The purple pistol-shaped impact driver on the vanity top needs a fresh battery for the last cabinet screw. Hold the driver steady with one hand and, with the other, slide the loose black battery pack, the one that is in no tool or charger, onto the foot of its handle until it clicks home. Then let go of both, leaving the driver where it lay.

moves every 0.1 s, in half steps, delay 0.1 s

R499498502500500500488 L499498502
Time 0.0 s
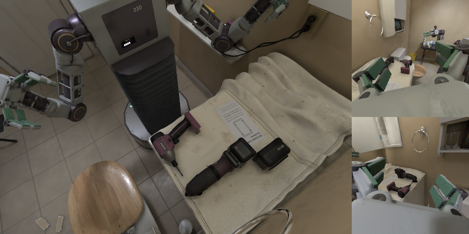C562 R408588307592506462463540416112e357679362 L560582389429507430433463564112e557664456

R510500500502498501500 L495502494498498499500
R527502497502494504500 L489512480496498499500
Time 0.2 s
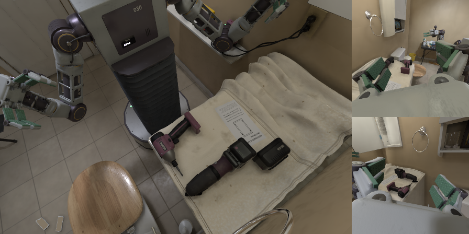C562 R408588307592507462463541416108e357679362 L560582389429507430433463564112e557664456

R554506489503490507500 L481526457490494500500
R584512481503484510500 L471540433486490500500
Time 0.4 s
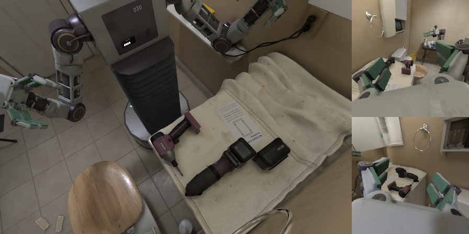C562 R413589306593509465465541416100e356678361 L559584385430506429432465564112e556665455

R604518478506480512500 L465550418484488498500
R612518477506478512500e498464447 L462554412482488497500e430548477
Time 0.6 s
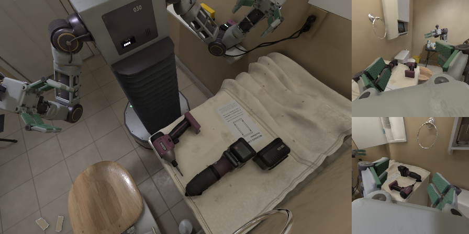C562 R423591304595513472469541414100e355676358 L555589377433502426429469563112e550670454

R614518478505478513500e508460440 L464554413482488497500e429544476
R611518478505478513500e515456434 L468554414483488496500e435536481
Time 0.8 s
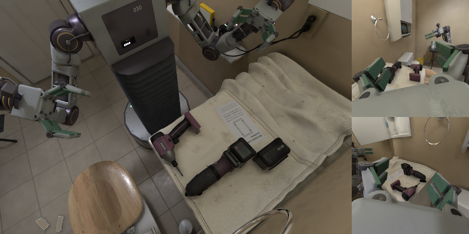C562 R436593301596519481474542413100e354672352 L551596366436498423426474562112e543675451

R611516478505478513500e526454433 L485554418492492487500e468514482
R614516478506480512500e542454434 L506554423503498478500e512486479
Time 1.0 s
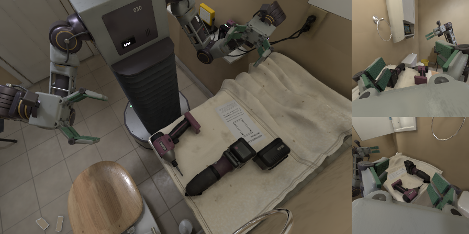C562 R449596298596525490480542412100e356667345 L548602357439495421423479560112e535679449

R616516479506480512500e557458437 L525554427513504468500e549462476
R616516479506480512500e572462443 L540554430520508458500e571442472
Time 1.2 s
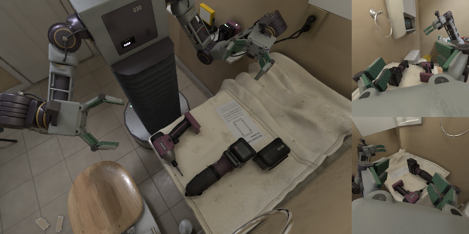C562 R462598295595530498485544411100e360662337 L549609348439503421422485560112e536678447

R614516481505484511500e581466452 L548552433522508455500e578430467
R613516482501486508500e585470463 L549552434525508454500e569424461
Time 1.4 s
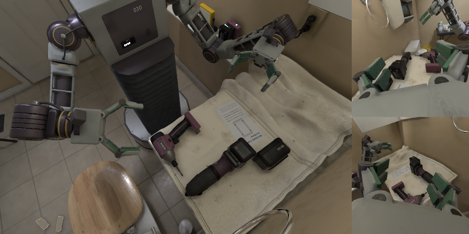C562 R475600292594535507489546412100e368657331 L554615340437520425422493563112e543672444

R614516485501488506500e590472471 L548552433525508454500e560420457
R615516483503490507500e591472476 L548550433525508454500e549418452
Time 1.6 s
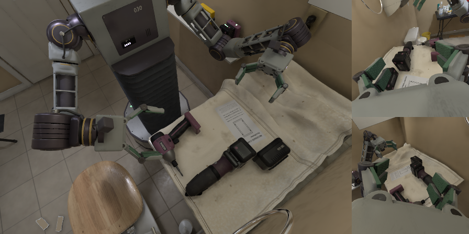C562 R488603290592538512493546411100e377654326 L559621332439537430424500565112e550665440

R615516483503492507500e593468480 L549550434525508454500e538416446
R615516483501490506500e595464487 L552550434525508451500e529414442
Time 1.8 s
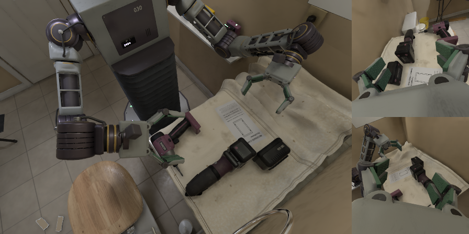C562 R501605288590540516495547412100e386650324 L564627324444553436428506569112e556656435

R615516483501490506500 L552548434524508453500e517414438
R614516485502492504500 L550546437524506453500e506414433
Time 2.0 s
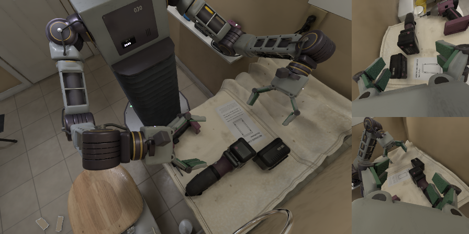C562 R513608286588543521498547412100e397646322 L570633316452567444432512573112e559647429

R605514487502492504500 L546542442521506456500
R591510489501494506500 L540536447518506461500
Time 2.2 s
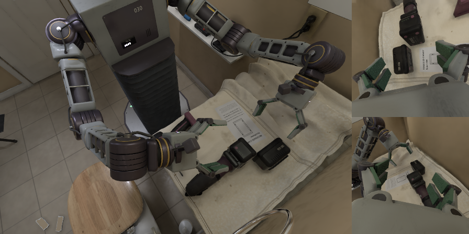C562 R526610284586544525500549413100e407641321 L575639309462579452437516576112e560638422

R581508489499494504500 L538532453517504466500
R565506492500496503500 L531522463514502470500
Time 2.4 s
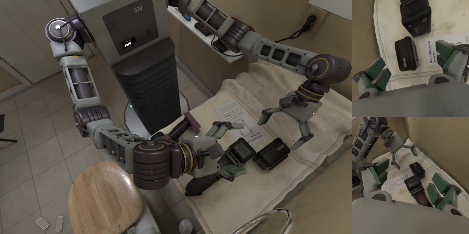C562 R536612282584546528502549413100e416635322 L580644303471586459442518579112e558630416

R547504496500498503500 L522514476509502477500
R524500500 L510504490505500486500
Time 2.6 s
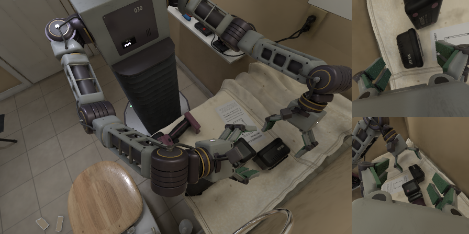C562 R543613281583547530503550413100e423630322 L583647299479591464445520581112e556623410

R508496503498500499500 L503496500
R498496503
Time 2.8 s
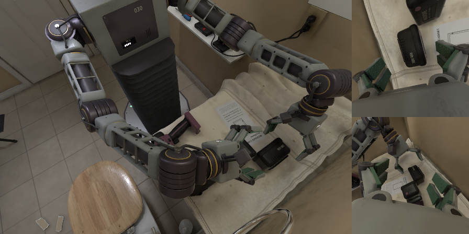C562 R545613281583547530503550413100e426627323 L584647298481592465446520582112e555621408

hold
hold
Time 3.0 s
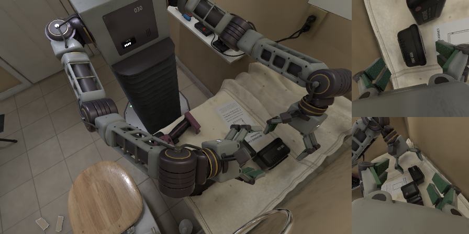C562 R545613281583547530503549413100e426627323 L584647298482592465446520581112e555621408

hold
R496494502
L495494507
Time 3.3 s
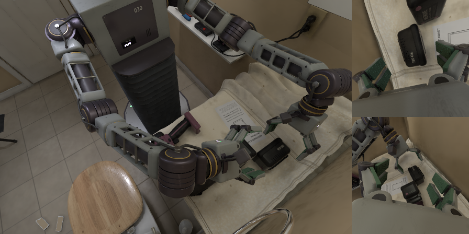C562 R545613281583547530503549413100e426627323 L584647298482592465445520581112e555621408

R496494502
hold
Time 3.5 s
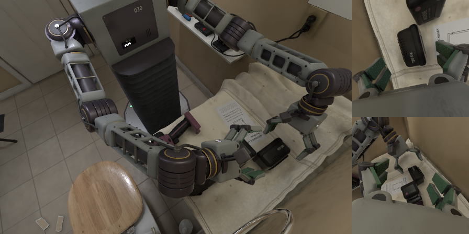C562 R545613281583547530503549413100e425627323 L584647299482592465445521581112e555621408

hold
hold
L492520497502500501500
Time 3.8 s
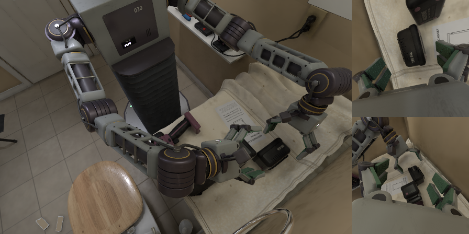C562 R545613281583547530503549413100e425627323 L584647299482592465445521581112e555621408

L488544489
L484564481502500501500
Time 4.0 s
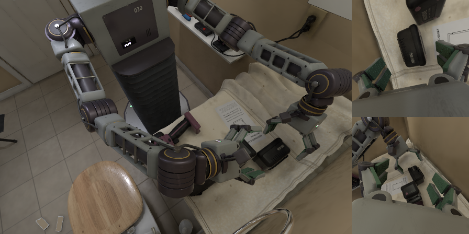C562 R545613281583547530503549413100e425627323 L583649298482592465445520581112e554621408

L483568478
L486552485
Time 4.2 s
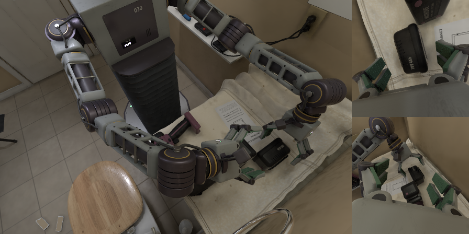C562 R545613281583547530503549413100e425627323 L582656296481592466445519582112e552623406

L490526493
L494506501
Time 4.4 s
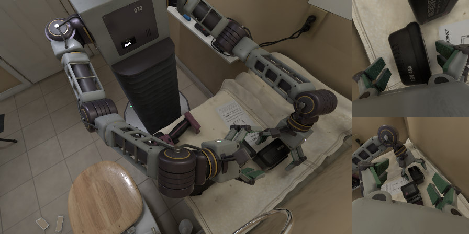C562 R545613281583547530503549413100e426627323 L581663293481592467445518582112e550624405

L495498504
hold
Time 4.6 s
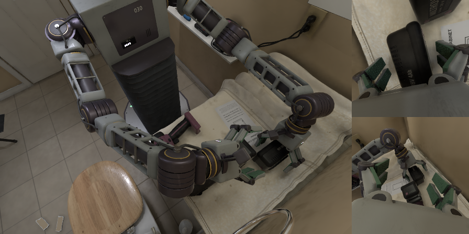C562 R545613281583547530503549413100e425627323 L580664293481592466445519582112e550624405

hold
L498496503500500500460
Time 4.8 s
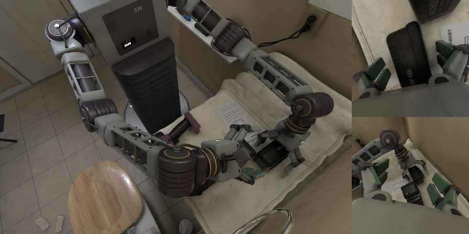C562 R545613281583547530503549413100e425627323 L580664293481592466445519581112e550624405

L498496503500500500460
L497496505500500500460
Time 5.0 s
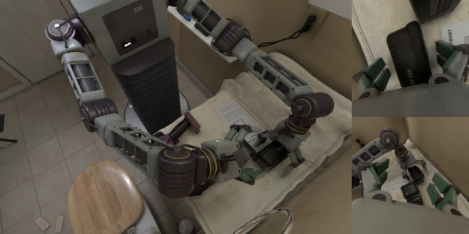C562 R545613281583547530503549413100e425627323 L580664293481592466445519582109e550624404

L497496505500500500460
L497496505500500500460
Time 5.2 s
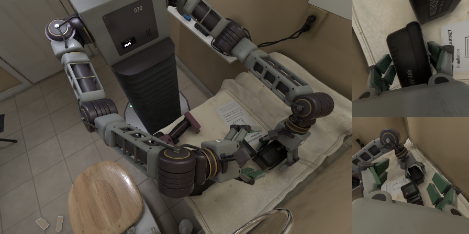C562 R545613281583547530503549413100e425627323 L580664293481592467445518582078e550624404

L498498503500500500490
L498496503498500499490
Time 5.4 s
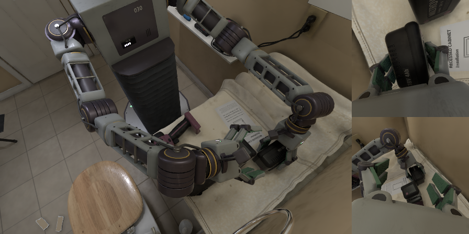C562 R545613281583547530503549413100e425627323 L580664293481592467445518582076e550624404

R505498503 L500486507496500499490
R512500504 L504470512493500500500
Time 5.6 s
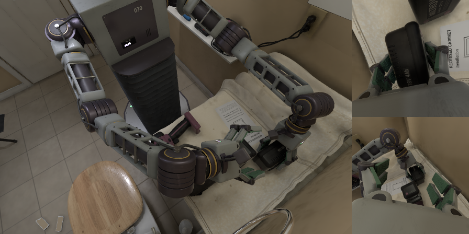C562 R545613281583547530503549413100e426627323 L580664293481592466445519582076e550624404

R517500504 L506446519487500501490e516514519
R512498504 L509428521481498499460
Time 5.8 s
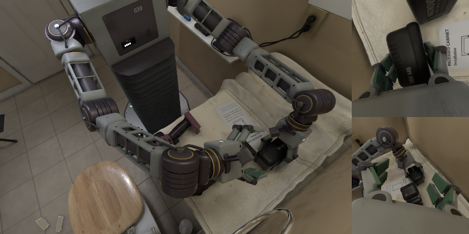C562 R547614281583547530503549413100e427626323 L581661294481591464445521581071e552625406

R504496505 L505424513472496498490
R498496503 L498426506465494497490
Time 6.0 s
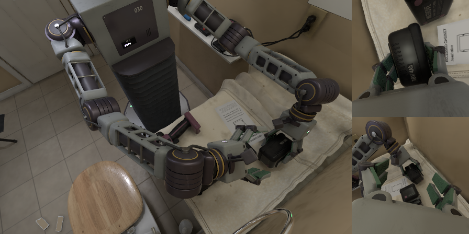C562 R548614281583547530503549413100e428625324 L582653296483588456445528578070e555629411

R496496502 L494428498456492496490
L491430491450492494500
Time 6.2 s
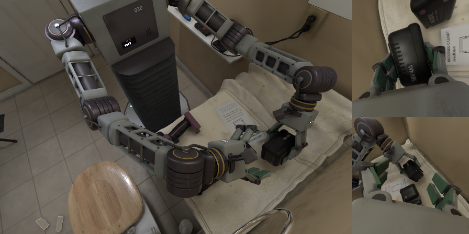C562 R548614281583547530503549413100e428625324 L582646296486581444443540572070e558633416

L480434486448496497500e494558535
L469434485447504502500
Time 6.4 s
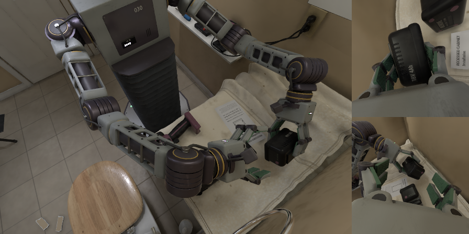C562 R548614281583547530503549413100e428625324 L581640295490569429442554561070e559639423

L456436486449512506500
L449438486451516507500
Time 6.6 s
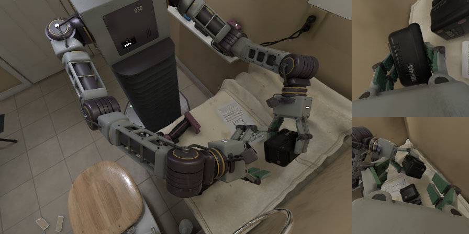C562 R549614281583547530503549413100e428625324 L578633293487554417443565551070e558646426

L455450488459516505500
L470464494472510505500
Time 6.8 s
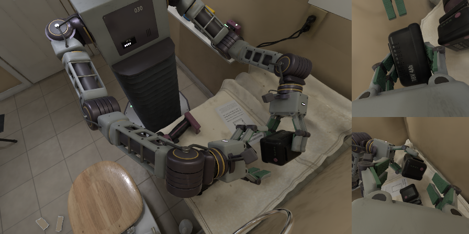C562 R549614281583547530503549413100e428625324 L572627291480538410444572542070e556651428

L484476498485506504500
hold
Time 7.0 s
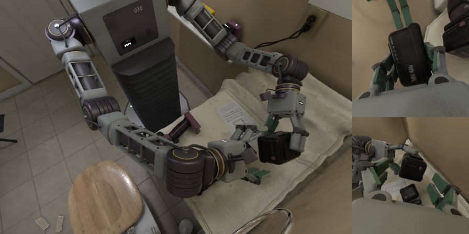C562 R548614281583547530503549413100e428625324 L570625290477530407444574538070e554654428

hold
hold
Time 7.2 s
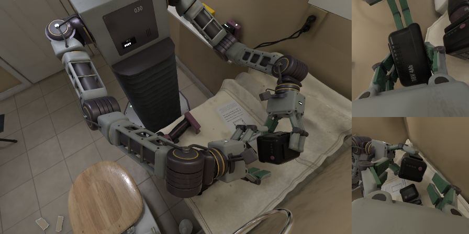C562 R549614281583547530503549413100e428625324 L570625290476529407444574538070e553654428

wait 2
R495496504
hold
R495496504
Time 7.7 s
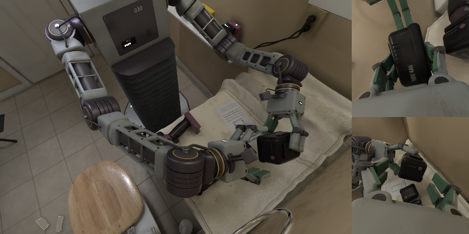C562 R548614281583547530503549413100e428625324 L570624290476529407445574538070e553654428

hold
hold
R512506504501500498500
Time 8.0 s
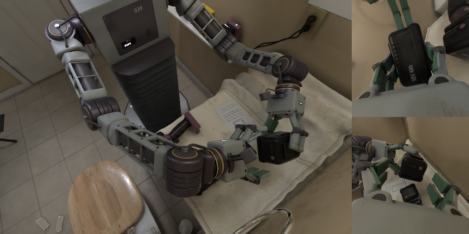C562 R548614281583547530503549413100e428625324 L570625290476529407445574538070e553654428

R529516504501498496500
R545524510501498496500
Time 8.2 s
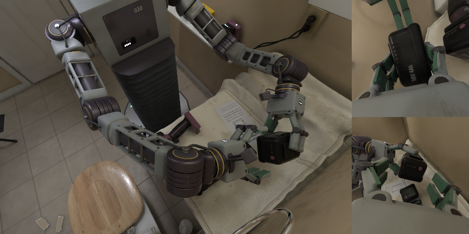C562 R549614281583547530503549413100e429625324 L570624290476529407445574538070e553654428

R551528514
R538520515
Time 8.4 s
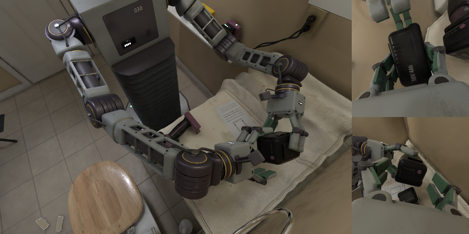C562 R555618282584545531505550414100e433623326 L570625290476529407445574538070e553654428

R519508511498500499500
hold
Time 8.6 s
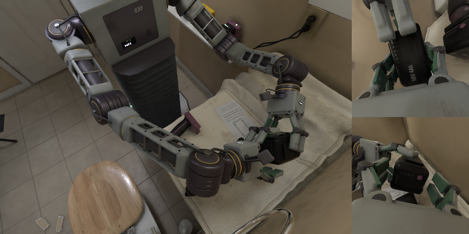C562 R560621283584545531505550414100e436622328 L570625290476529407444574538070e553654428

hold
hold
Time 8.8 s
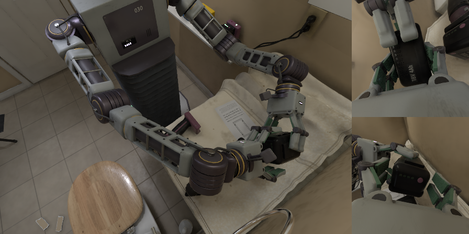C562 R561621284584545531506550413100e437621328 L570624290476529407445574538070e553654428

hold
R498496503500500500460
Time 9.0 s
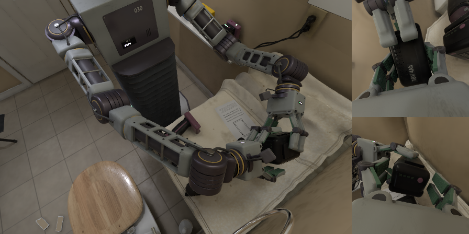C562 R561621284584545531506550413100e437621328 L570624290476529407445574538070e553654428

R495496504500500500460
R495496504500500500460
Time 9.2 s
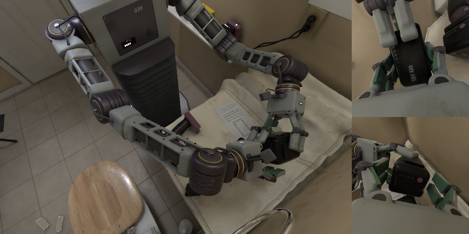C562 R561621283584545531506550413099e437621328 L570625290476529407445574538070e553654428

R495496504500500500460
R496496502500500500490 L496492502498500499500
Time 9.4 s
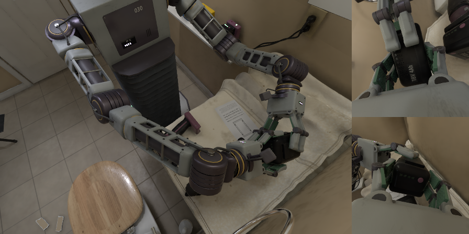C562 R561621284584545531506550413076e437621328 L570625290476529407444574538070e553654428

R496496502500500500490
R496496502500502500490
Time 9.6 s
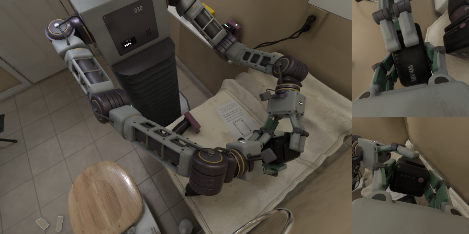C562 R561621284584545532506550413076e437621328 L570625290476529407444574538070e553654428

L495492504
hold
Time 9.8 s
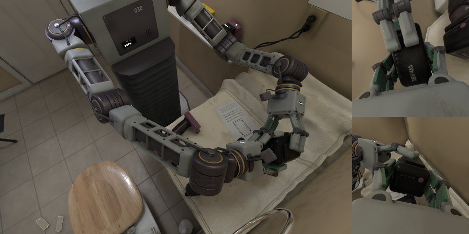C562 R561621284584545531506550413076e437621328 L570625290476529407445574538070e553654428

hold
L496494502500500500500
hold
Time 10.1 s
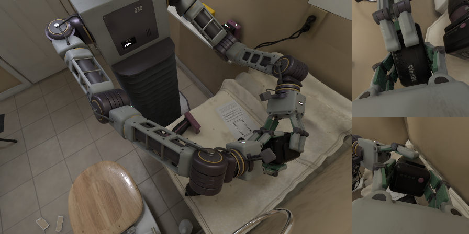C562 R561621284584545531506550413076e437621328 L570625290476529407445574538070e553654428

hold
hold
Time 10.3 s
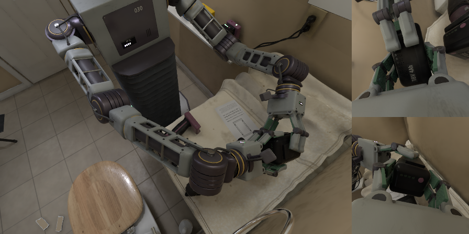C562 R561621284584545531506550414076e437621328 L570625290476529407444574538070e553654427

L496496502498500499524
hold
hold
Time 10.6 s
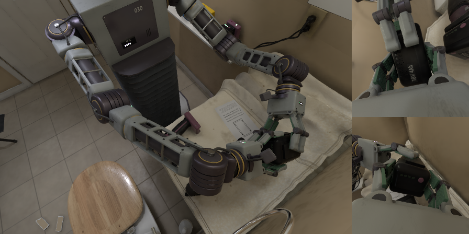C562 R561621284584545531506550413076e437621328 L570625290476529407445574538070e553654427

R495490504500500497500
L498500503
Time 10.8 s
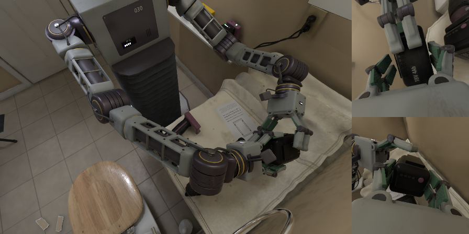C562 R561622283583546531505550413076e437621328 L570624290476529407445575537094e553654427

hold
L499494509
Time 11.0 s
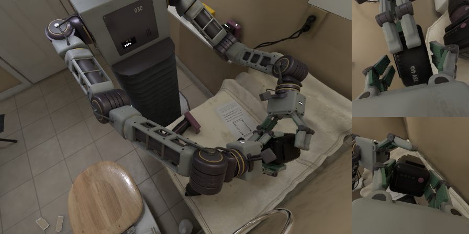C562 R561622284584546531505549413076e437622328 L570624290476529407445575537094e553654428

L501488526
L504484547
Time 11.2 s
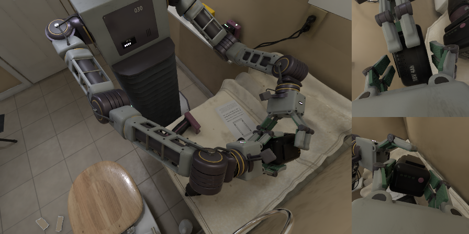C562 R561622284584545531505549413076e437622328 L570624290476529407445575537094e553654428

L502482573503500502500
R489492502496498495500 L487488584510502507500
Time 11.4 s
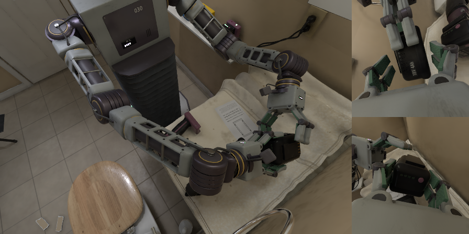C562 R561622283584545531505549413076e437622328 L570623293476529407445575537094e555655432

R476494500487496491500 L452506571519506511500e507514535
R459494495478494487500 L414526552528508515500e497514518
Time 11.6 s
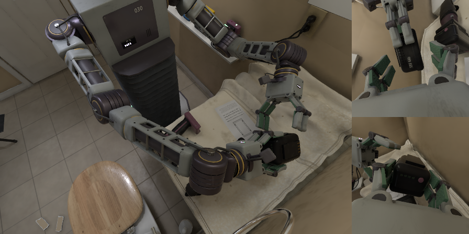C562 R561621284584545531506548413076e436622328 L570622304475531408443572540094e557657438

R445496491470490484500 L392536541533508519500e494510508
R437496489463488479500 L386540539535508520500e492508501
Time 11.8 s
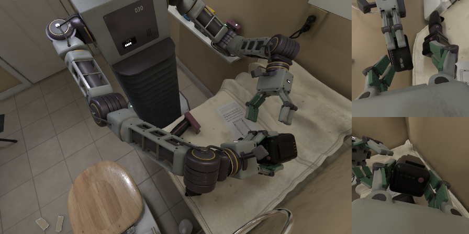C562 R557622283585544528510540409076e432627327 L562624310471538412440564548094e557659441

R435496491462486478500 L386542539538508519500e489508495
R439496493462486478500 L390542534538506515500
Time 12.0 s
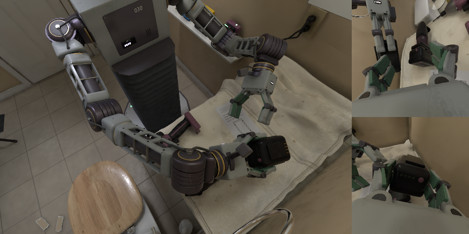C562 R550622282587542526516525405076e425633325 L549629314466547418437553557094e556660443

R440494494460486477500 L399536529541502507500
R442494495462486478500 L410530519544498497500
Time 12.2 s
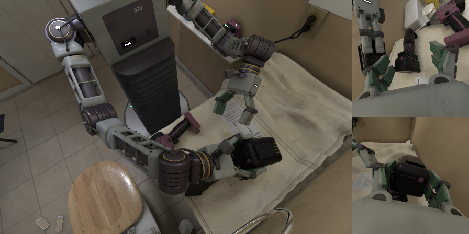C562 R544622281589539524523509403076e419639324 L537634318461556426435540564094e555661442

R444492502463482479500 L421526510548496485500
R447492509463480479500 L430522505548494478500
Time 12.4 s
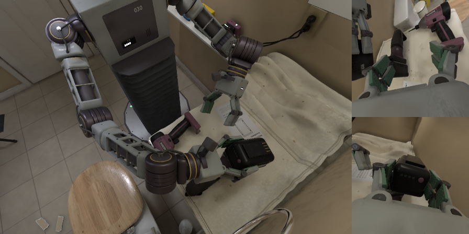C562 R537622280591535523528492404076e413643324 L528638320462567436434529569094e555658438

R450494511463480479500 L433520504549492476500e479450409
R452494515463478479500 L433520504549492476500
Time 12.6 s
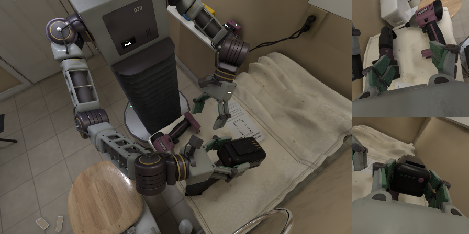C562 R532622281591532525534476409076e409646325 L520640321470580449435522573094e555653429

R454494516463478479500 L435520505547492475500
R455492515466478478500 L437518506547492475500e463436417
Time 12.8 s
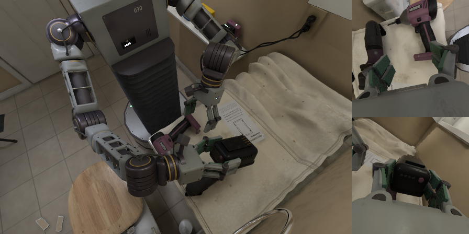C562 R526622282591529528538461416076e405649325 L513643321479591464434513574094e552647419

R455492515468478480500 L437518506546492476500e467422422
R460492515470480481500 L442516505542492479500e469416434
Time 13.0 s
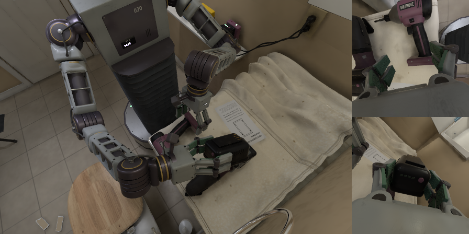C562 R522622283591527532541447426076e402651326 L506646321489598481432506573094e548641410

R471494514476486485500 L459510505530494485500e475432453
R481492509485492490500 L477504505519496491500e485450472
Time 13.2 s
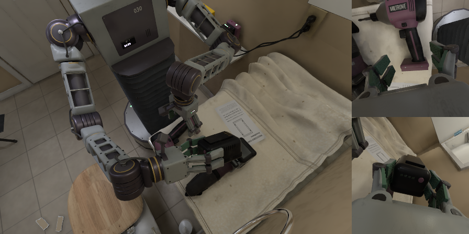C562 R517622285590525536543436436076e400653326 L499648321497600498430500572094e544632403

R494494505493496495500 L491502506e494478488
Le498494496
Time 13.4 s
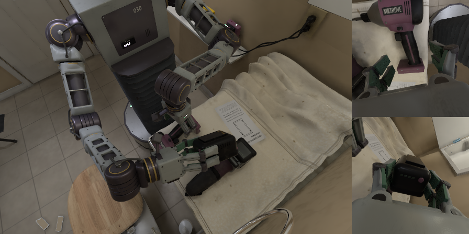C562 R514622285590524537542431442076e398654327 L496649321502600506429497570094e543626399

hold
hold
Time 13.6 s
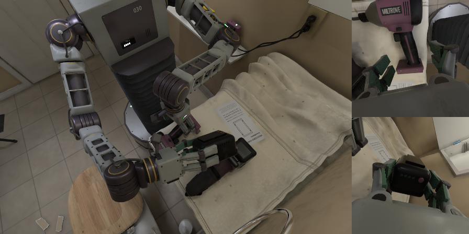C562 R514622285590524538543430443076e398654327 L496649321502600507429496570094e543625399

hold
hold
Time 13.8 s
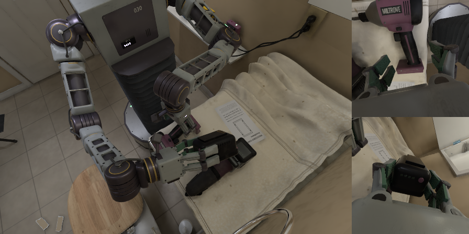C562 R515622285590524538543430442076e398653327 L496649321501600506429496570094e543625399

R501492506 L502496504
R503492507
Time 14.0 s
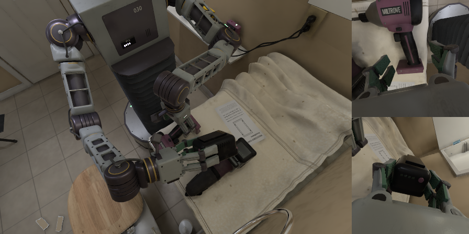C562 R514622285590524537543430442076e398654327 L496649321501600506429496570094e543625399

hold
hold
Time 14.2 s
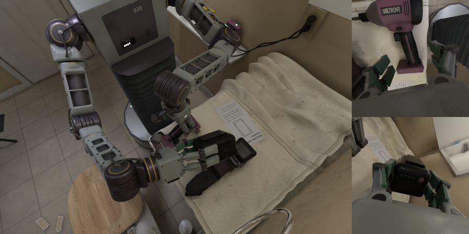C562 R515622285590524538543430442076e398653327 L496649321501600506429496570094e543625399

R500492503
L499496504500500500476
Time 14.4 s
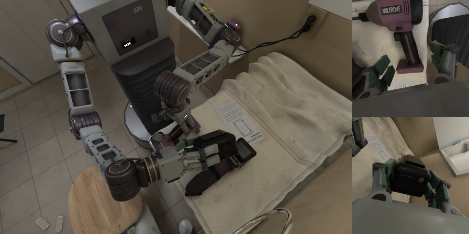C562 R515622285590524538543430442076e399653327 L496649321501600506429496570094e543625399

L501506506e504494501
L503522507e514486505
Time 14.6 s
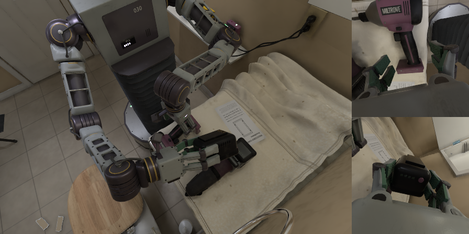C562 R515621285590524538543430442076e399653326 L496649322501600506429496570091e543625399

L504542508500498500500e521488512
L504558508e521488512
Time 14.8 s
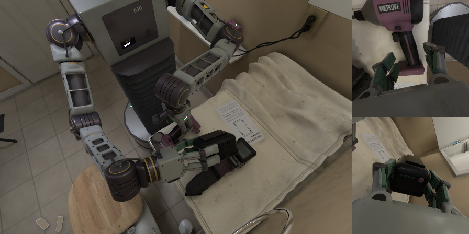C562 R515621285590524538543430442076e399653326 L496653322501600506429496570070e545624400

L503562510e519488511
L503554510500500500500e515492510
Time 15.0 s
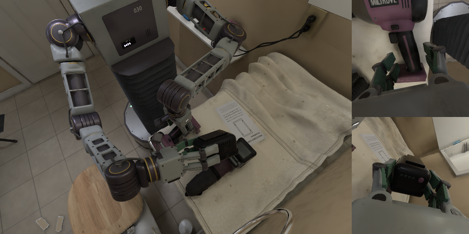C562 R515621285590524538543430442076e399653326 L497660322502600507428497570070e547623402

L503536507e508488503
L499520504e503490500
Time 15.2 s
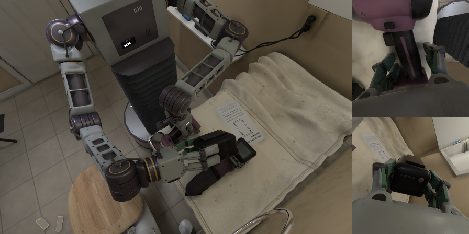C562 R515621285590524538543430442076e399653326 L497666323502600507428497570070e549622403

L500508503e502496501
hold
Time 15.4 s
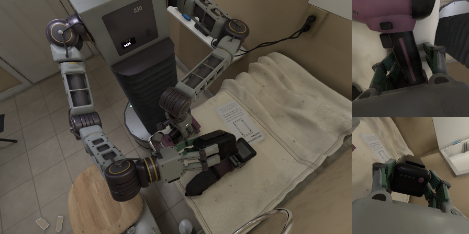C562 R515621285590524538543430442076e399653326 L497668323502600507428497570070e550620403

hold
L499496504500500500460
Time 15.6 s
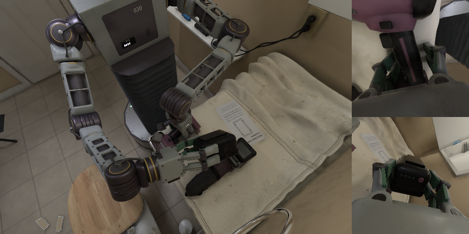C562 R515621285590524538543430442076e399653327 L497668323502600507428497570070e550620404

L499496504500500500460
L499496504500500500460
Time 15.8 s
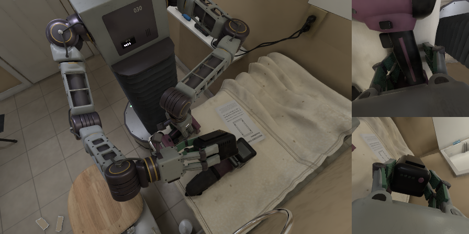C562 R515621285590524538543430442076e399653327 L497668323502600507428497570063e550620404

L500496503500500500490
L500498503500500500490
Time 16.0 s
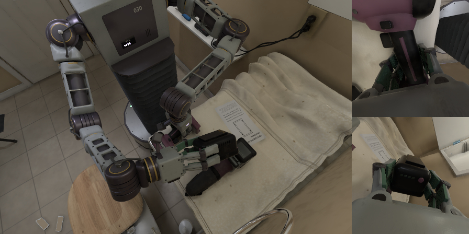C562 R515621285590524538543430442076e399653327 L497668323502600507428497570047e550620404

L499496504497500505490
R498494503 L498492503489500512490
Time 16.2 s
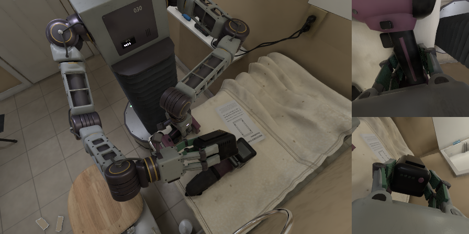C562 R515621285590524538543430442076e399653327 L497668323502600506428497570047e550620403

R491494506493496495500 L498486503481500521500
R480494511484490491500 L498474503472502529500
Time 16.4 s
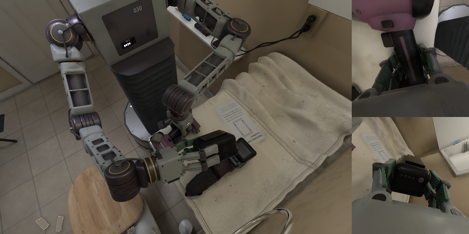C562 R515622285589524538543430443076e399653327 L497667323496600501428497570047e552621405

R469494512478486487500e500506503 L498454503473508525500
R461492514474482484500 L498434506480518515500
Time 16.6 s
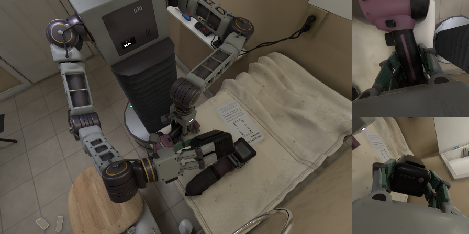C562 R512622286588524540543424451076e398654327 L497665323486598490430497571047e557624411

R456494513470480484500 L497430508484530508500
R455496512468480482500 L498432513485538504500
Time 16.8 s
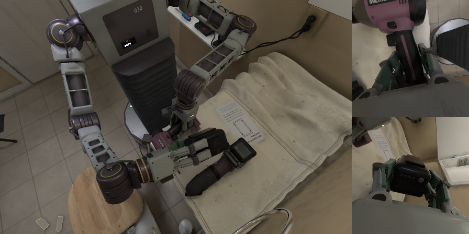C562 R508621287587523544541417462076e396655327 L497659324481597487437498577047e560623414

R455496512470478484500 L496450519483544503500
R457494511471478482500 L497466522482548502500
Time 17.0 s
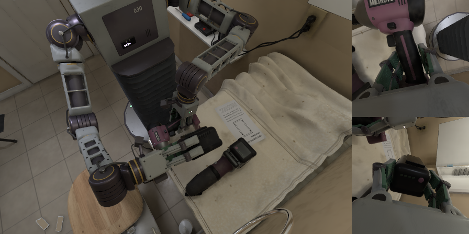C562 R503622288585523548538411476076e394655327 L496653325478597486450502587047e561621415

R460494511471478482500 L499476526482550502500
R460496511472476485500 L496476527484552501500
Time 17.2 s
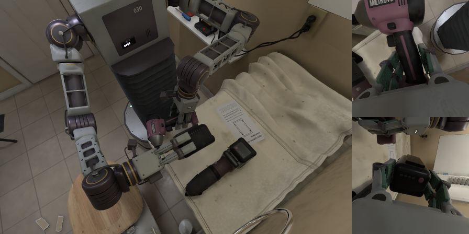C562 R498622289582524552534407489076e393655327 L496651327475596484468508595047e563621417

R461496509472474485500 L496474527484552501500
R460496508473474483500 L496472529483552503500
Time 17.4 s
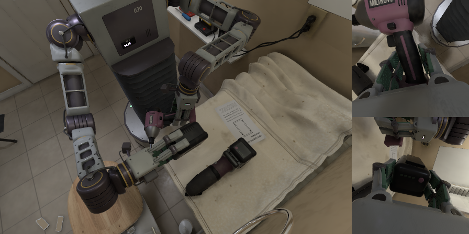C562 R494622290578526557530404503076e392654326 L495649330473595485489513599047e564621419

R461496509474476484500 L497470532483550503500
R465496512474478484500 L497468532483550503500
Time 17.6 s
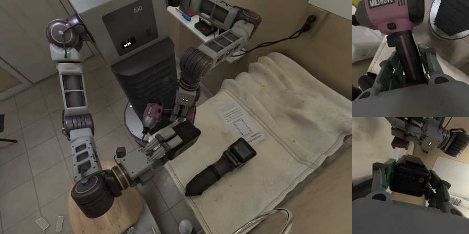C562 R489622290574527562523404515076e391653326 L495647333469594485509519598047e565621421

R480498515481482489500 L496466534485550504500
R496500519489488492500 L498468533486550502500
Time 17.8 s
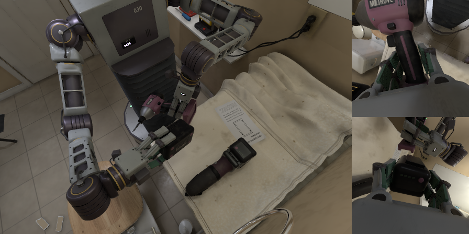C562 R486622291570530565516405526076e391652325 L494644336466593485529525592047e567621423

R506500519 L499474526489540502500
R508500516500498497500 L501480520492526504500
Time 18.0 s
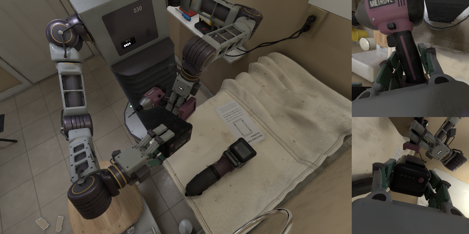C562 R486623293568531566513406530076e391652325 L494641339464593487546529584047e568621425

R507498510 L499486512497512505500
hold
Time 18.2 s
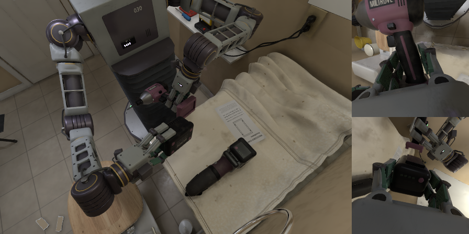C562 R487624294568531567513406530076e391653325 L494640341463592488552532579047e568621426

L499490504500500503500
hold
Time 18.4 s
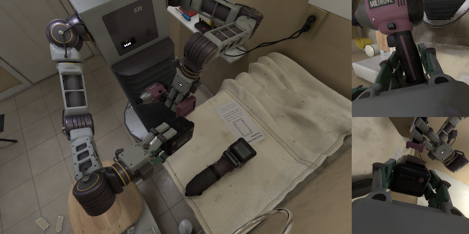C562 R487624294568531567513406530076e391653325 L494640341463592488553532579047e568621426

hold
R500496510 L500492503502500504500
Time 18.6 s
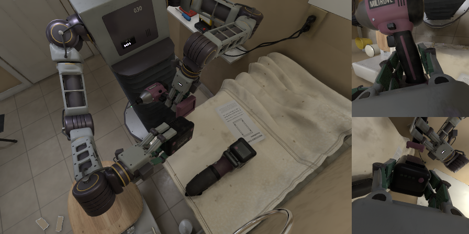C562 R487624294568531567513406530076e391653325 L494640341463592488553532579047e568621426

R500500517501498496500
R505506528502496494500 L500492503501500506500
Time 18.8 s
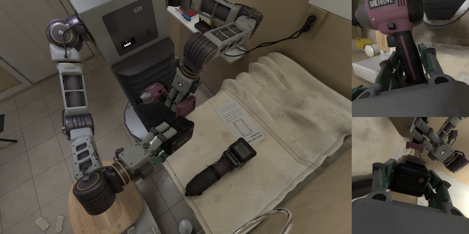C562 R487624295568531567513406530076e391653326 L494640341462592488553532579047e568621426

R512508538502494494500e514522518
R518508540502496494500 L501490506
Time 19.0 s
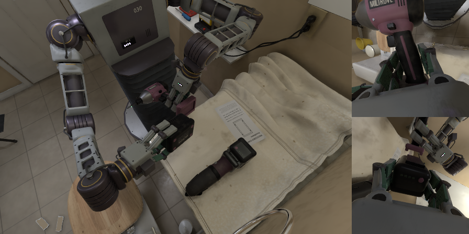C562 R488626298568529568510405530076e391655327 L494640341462592488553532579047e568622426

R520506534
R517502524
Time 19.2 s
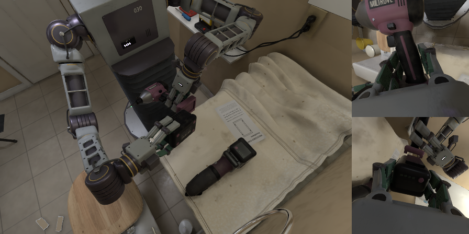C562 R491627302567528569508405530076e392658329 L494640341462592488553532579047e568622426

R511498515
R503496510
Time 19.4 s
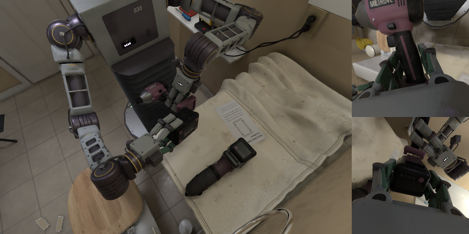C562 R492628304567527569508405530076e393659330 L494640341462592488553532579047e568622426

R499496504
hold
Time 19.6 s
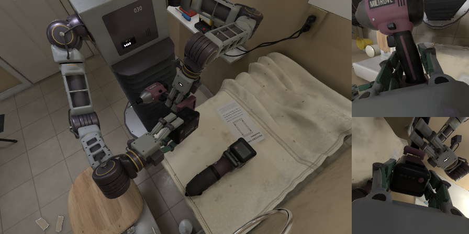C562 R493628305567527569508405530076e393660330 L494640341462592488553532579047e568622426

hold
R503496510
R510498517
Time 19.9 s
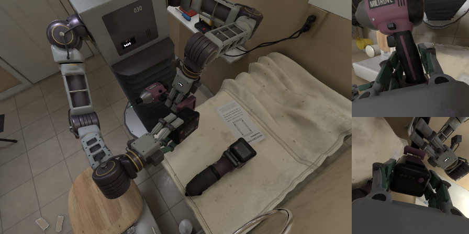C562 R493628305567527569508405530076e393660330 L494640341462592488553532579047e568622426

R521504529
R529508538
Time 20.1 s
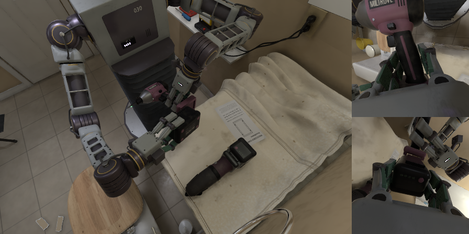C562 R494629306567528569508405530076e393660331 L494640341462592488553532579047e568622426

R534508542
R536508543
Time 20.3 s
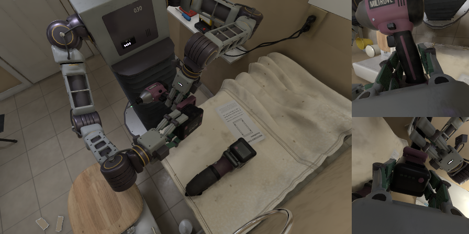C562 R497631310567528569508405530076e394662332 L494640341462592488553532579047e568622426

R534508539
R527506534
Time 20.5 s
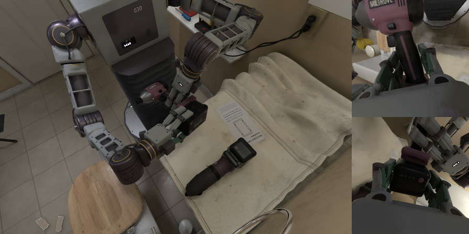C562 R501632315567528569508405530076e396663334 L494640341462592488553532579047e568622426

R520504527
R517500522500500497500
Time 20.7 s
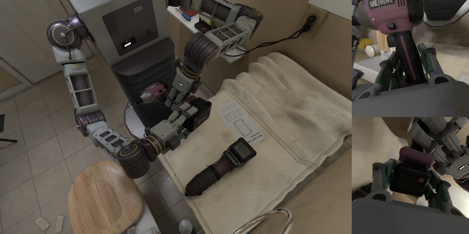C562 R505634318567528569509405530076e397664335 L494640341462592488552532579047e568622426

R518500523
R517502524
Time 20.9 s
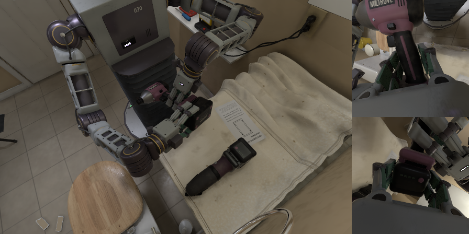C562 R506634319566528570508405531076e398664335 L495640341462592488551532580047e569622427

R512500518
R504496512
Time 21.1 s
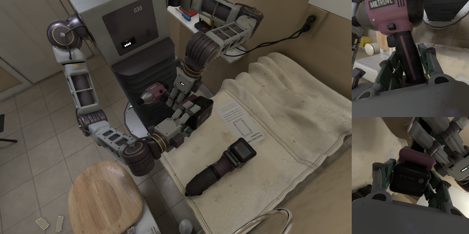C562 R507634320566528570508405531076e398665335 L495641342461591487549532581047e569622428

R493492503e505504503
R486490492
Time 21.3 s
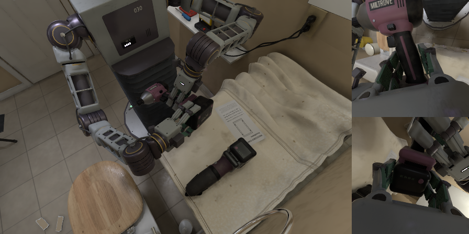C562 R507634320566528569508405531076e398664335 L495641342461591487550532581047e569622427

R484490491
R487488491
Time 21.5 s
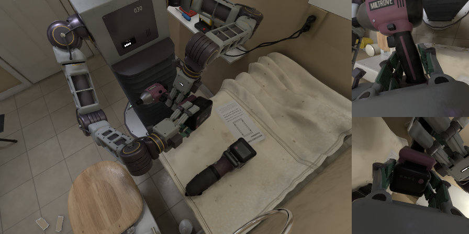C562 R506634319568528568508405531076e397665336 L494640341461591488551532580047e568622426

R489490495
hold
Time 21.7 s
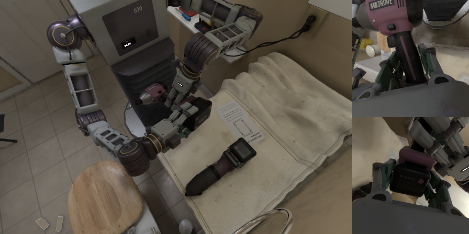C562 R505633318569528567508405531076e397665336 L494640340461591488552532579047e568622426

hold
R498496503500500500500
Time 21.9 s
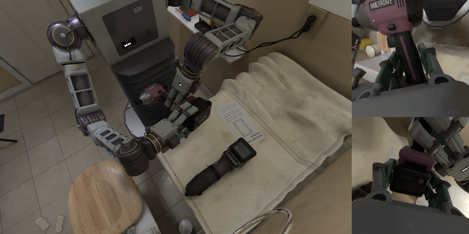C562 R505633318569528567508405531076e396665336 L494640340461591488552532579047e568622425

hold
hold
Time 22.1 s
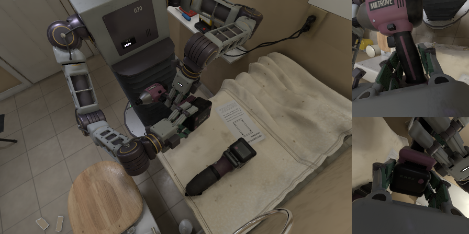C562 R505634318569528567508405531076e396666336 L494640341461591488553532578047e568622426

R497494500
R498496503500500500500
hold
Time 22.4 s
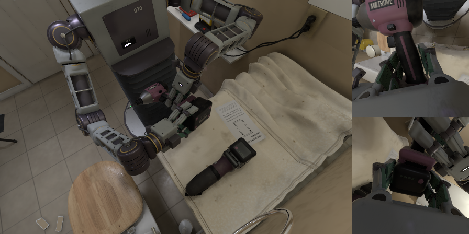C562 R505634318569528567508405531076e396666336 L494640341461591488553533578047e568622426

R498496503
hold
R499496502500500500520
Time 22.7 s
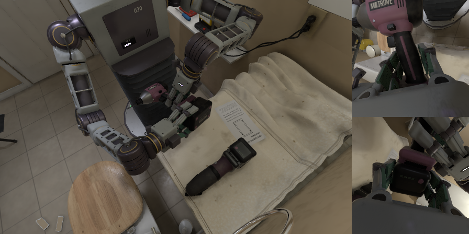C562 R505634318569528567508405531076e396666336 L494640341461591488553533579047e568622426

hold
R498496503
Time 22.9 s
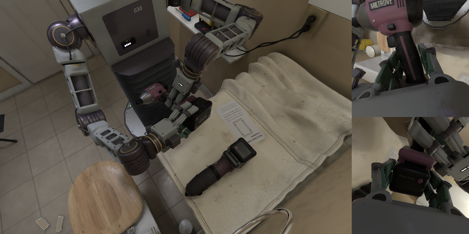C562 R505634318569528567508405531084e396666336 L494641341461591489552532579047e568622426

R498498503
hold
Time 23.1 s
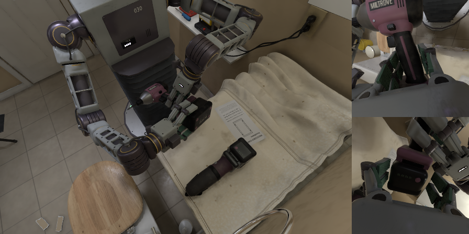C562 R505634318569528567508405531096e396666336 L494641341460591490552532579047e568622426

R489492492502496501500
R471484472502494501500
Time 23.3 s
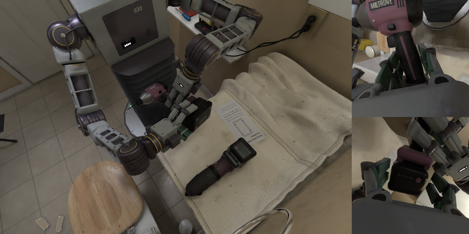C562 R505634318569528567508405531096e396666336 L494641341460591489552532579047e568622426

R450472450 L500488500499496502500
R433464432 L501492496500492500500
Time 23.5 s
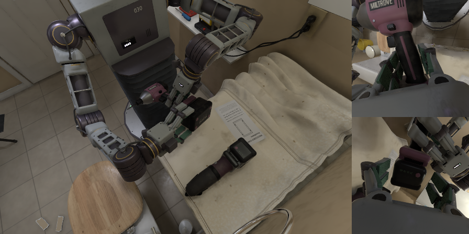C562 R501632314567528569508405530096e396664334 L494641341460591489552532579047e568622426

R431460431 L500498490504480501500
R441460441 L501504481508464503500
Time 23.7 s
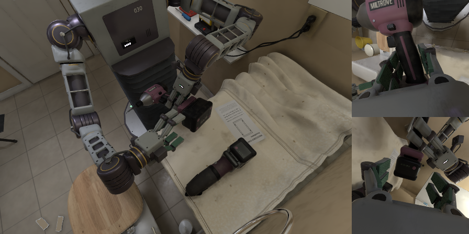C562 R493628305567527569508405530096e393661331 L494641340461591489548531582047e568622426

R463470462 L505510476509454501500
R484484484 L507508476510450503500
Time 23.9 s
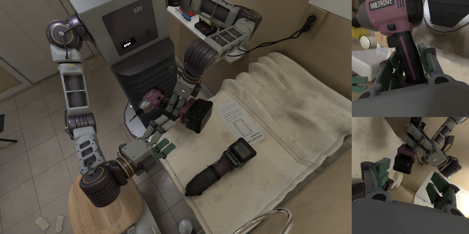C562 R488625300567527569508405530096e391657328 L494643338461591487537528589047e568623425

L506506475510450503500
R499496504 L506506475510450503500
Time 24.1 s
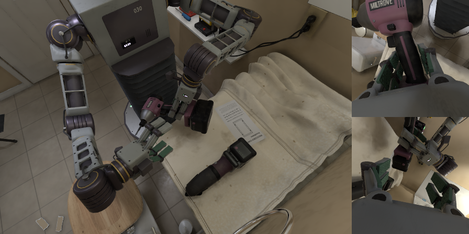C562 R486623297567527569508405530096e391655327 L495646334464592484512522597047e567623424

L502508477512450501500
L503504478512450501500
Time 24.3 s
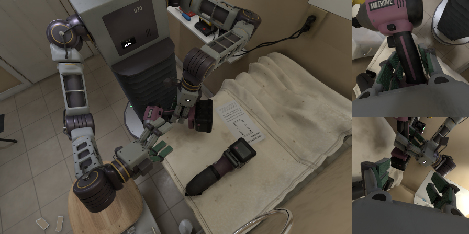C562 R486623297567528569508405530096e391655327 L495648330467592481492517598047e566623423

L504500481510450503500
L506500482510450503500
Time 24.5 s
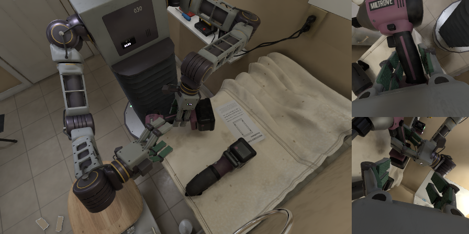C562 R486623297567527569508405530096e391655327 L495650327470593480471511595047e565623421

L506506485510454503500
L505512486509458501500
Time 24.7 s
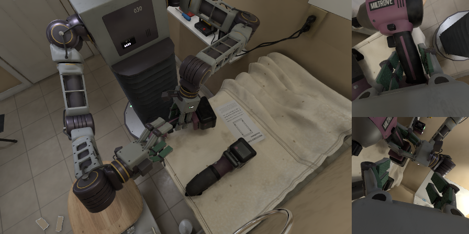C562 R486623297567527569508405530096e391655327 L496652325473594479452506588047e564623420

L503524492507468500500
L500534500504480501500
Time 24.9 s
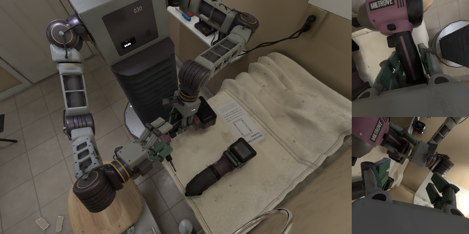C562 R486623297567527569508405530096e391655327 L496655323475594478439502579047e563623418

L502532504502490501500
L504522505501496498500
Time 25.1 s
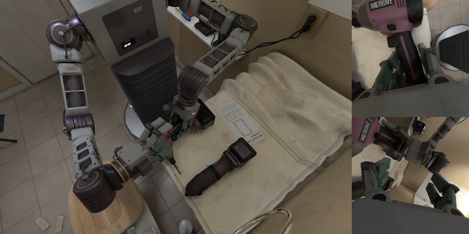C562 R486623297567527569508405530096e391655327 L496661323476595479434500575047e562625418

L502510504500498497500
L499502504
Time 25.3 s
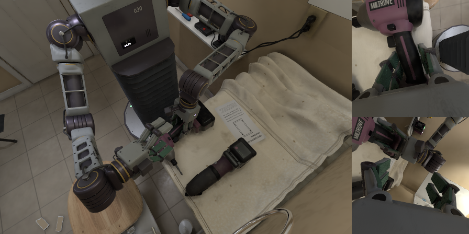C562 R486623297567527569508405530096e391655327 L496664323476595479433499574047e562627419

hold
L499494504
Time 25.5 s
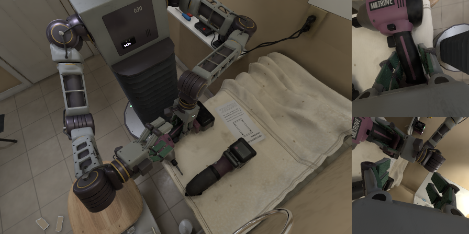C562 R486623298567527569508405530096e391655327 L496665323478595479433501574047e562627419

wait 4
R502498504
hold
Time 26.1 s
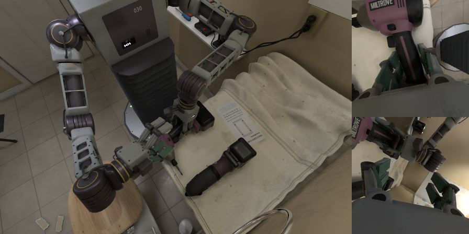C562 R486623298567527569508405530096e391655327 L496665323478595479433501574047e562627419

hold
L502488504500500503500
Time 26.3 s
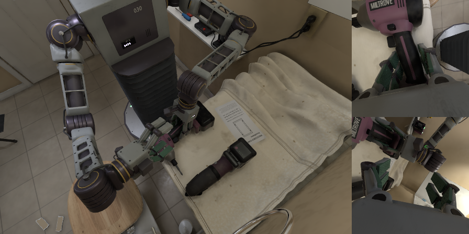C562 R486623298567527569508405530096e391655327 L496665323478595479433501574047e562627419

hold
L500488503
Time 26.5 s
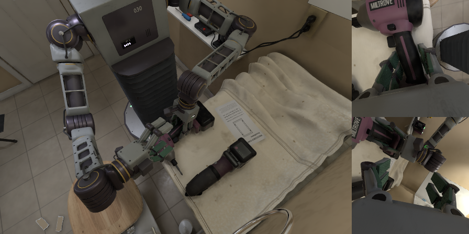C562 R486623298567527569508405530096e391655327 L496665323478595479433500574047e562627419

hold
hold
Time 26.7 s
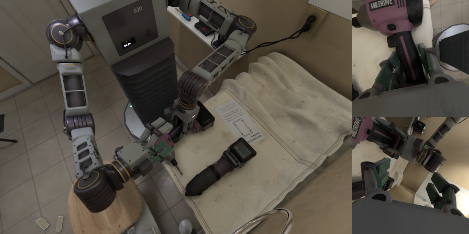C562 R486623298567527569508405530096e391655327 L496665323477595480433500574047e562627419

L501488506500500503500
hold
hold
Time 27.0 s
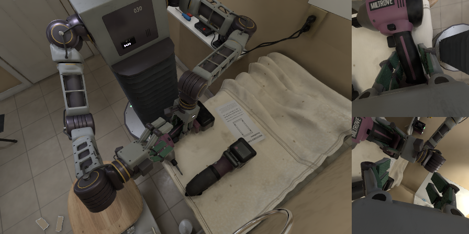C562 R486623298567527569508405530096e391655327 L496665323477595480433499574047e562627419

hold
L500498503498500499523
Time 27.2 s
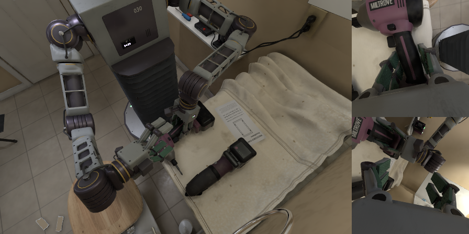C562 R486623298567527569508405530096e391655327 L496665323476595480433499574047e562627419

hold
hold
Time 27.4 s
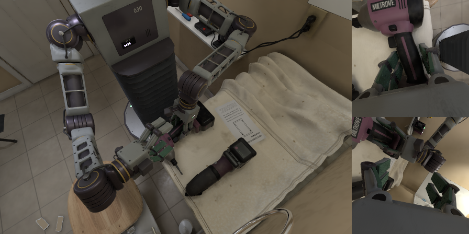C562 R486623298567527569508405530096e391655327 L496664323477595479433500574059e562627419

hold
L502498504
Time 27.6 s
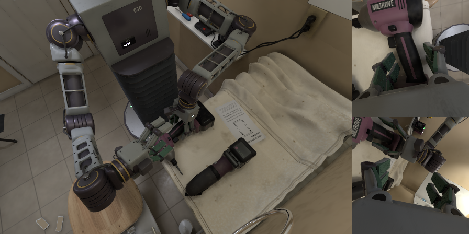C562 R486623298567527569508405530096e391655327 L496664323477595479433500574070e562627419

L505486506497500498500
L509464511
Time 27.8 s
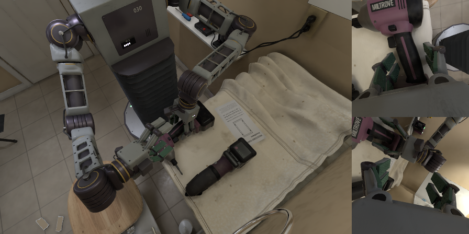C562 R486623298567527569508405530096e391655327 L496664323477595479433500574070e562627419

L514432518498498499500
L518406520
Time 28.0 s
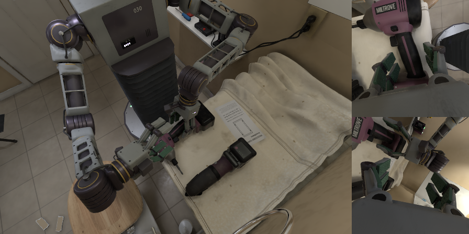C562 R486623298567527569508405530096e391655327 L497659324478595478433502574070e563626419

L516388519
L513390516
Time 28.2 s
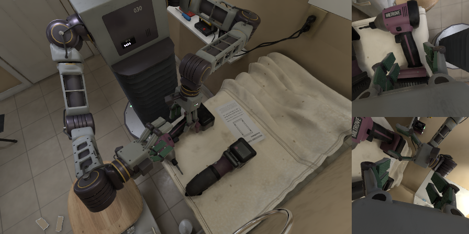C562 R486623298567527569508405530096e391655327 L499648326478595477433502574070e565622420

L507412510
L503444507
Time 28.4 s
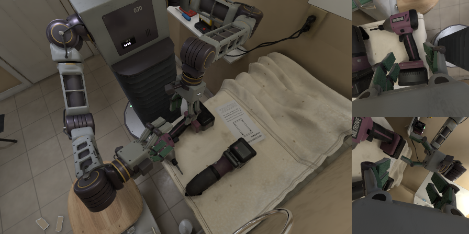C562 R486623298567527569508405530096e391655327 L501637328478595477433502574070e565616420

L501472506
hold
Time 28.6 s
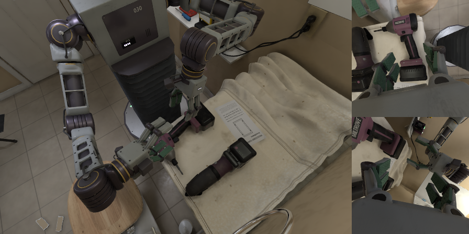C562 R486623298567527569508405530096e391655327 L501632328478595478433502574070e565613419

hold
hold
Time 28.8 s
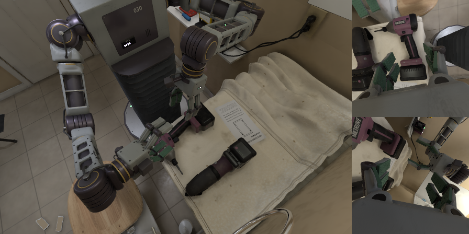C562 R486623298567527569508405530096e391655327 L501632328478595478433502574070e565613419

hold
hold
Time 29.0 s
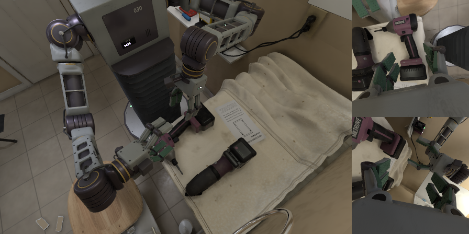C562 R486623298567527569508405530096e391655327 L501632328478595478433502574070e565613419

hold
hold
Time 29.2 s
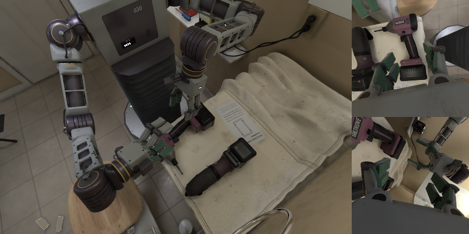C562 R486623298567527569508405530096e391655327 L501632328478595478433502574070e565613419

hold
hold
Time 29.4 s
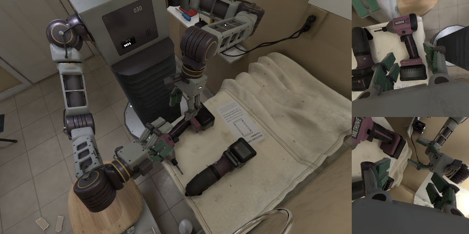C562 R486623298567527569508405530096e391655327 L501632328478595478433502574070e565613419

done
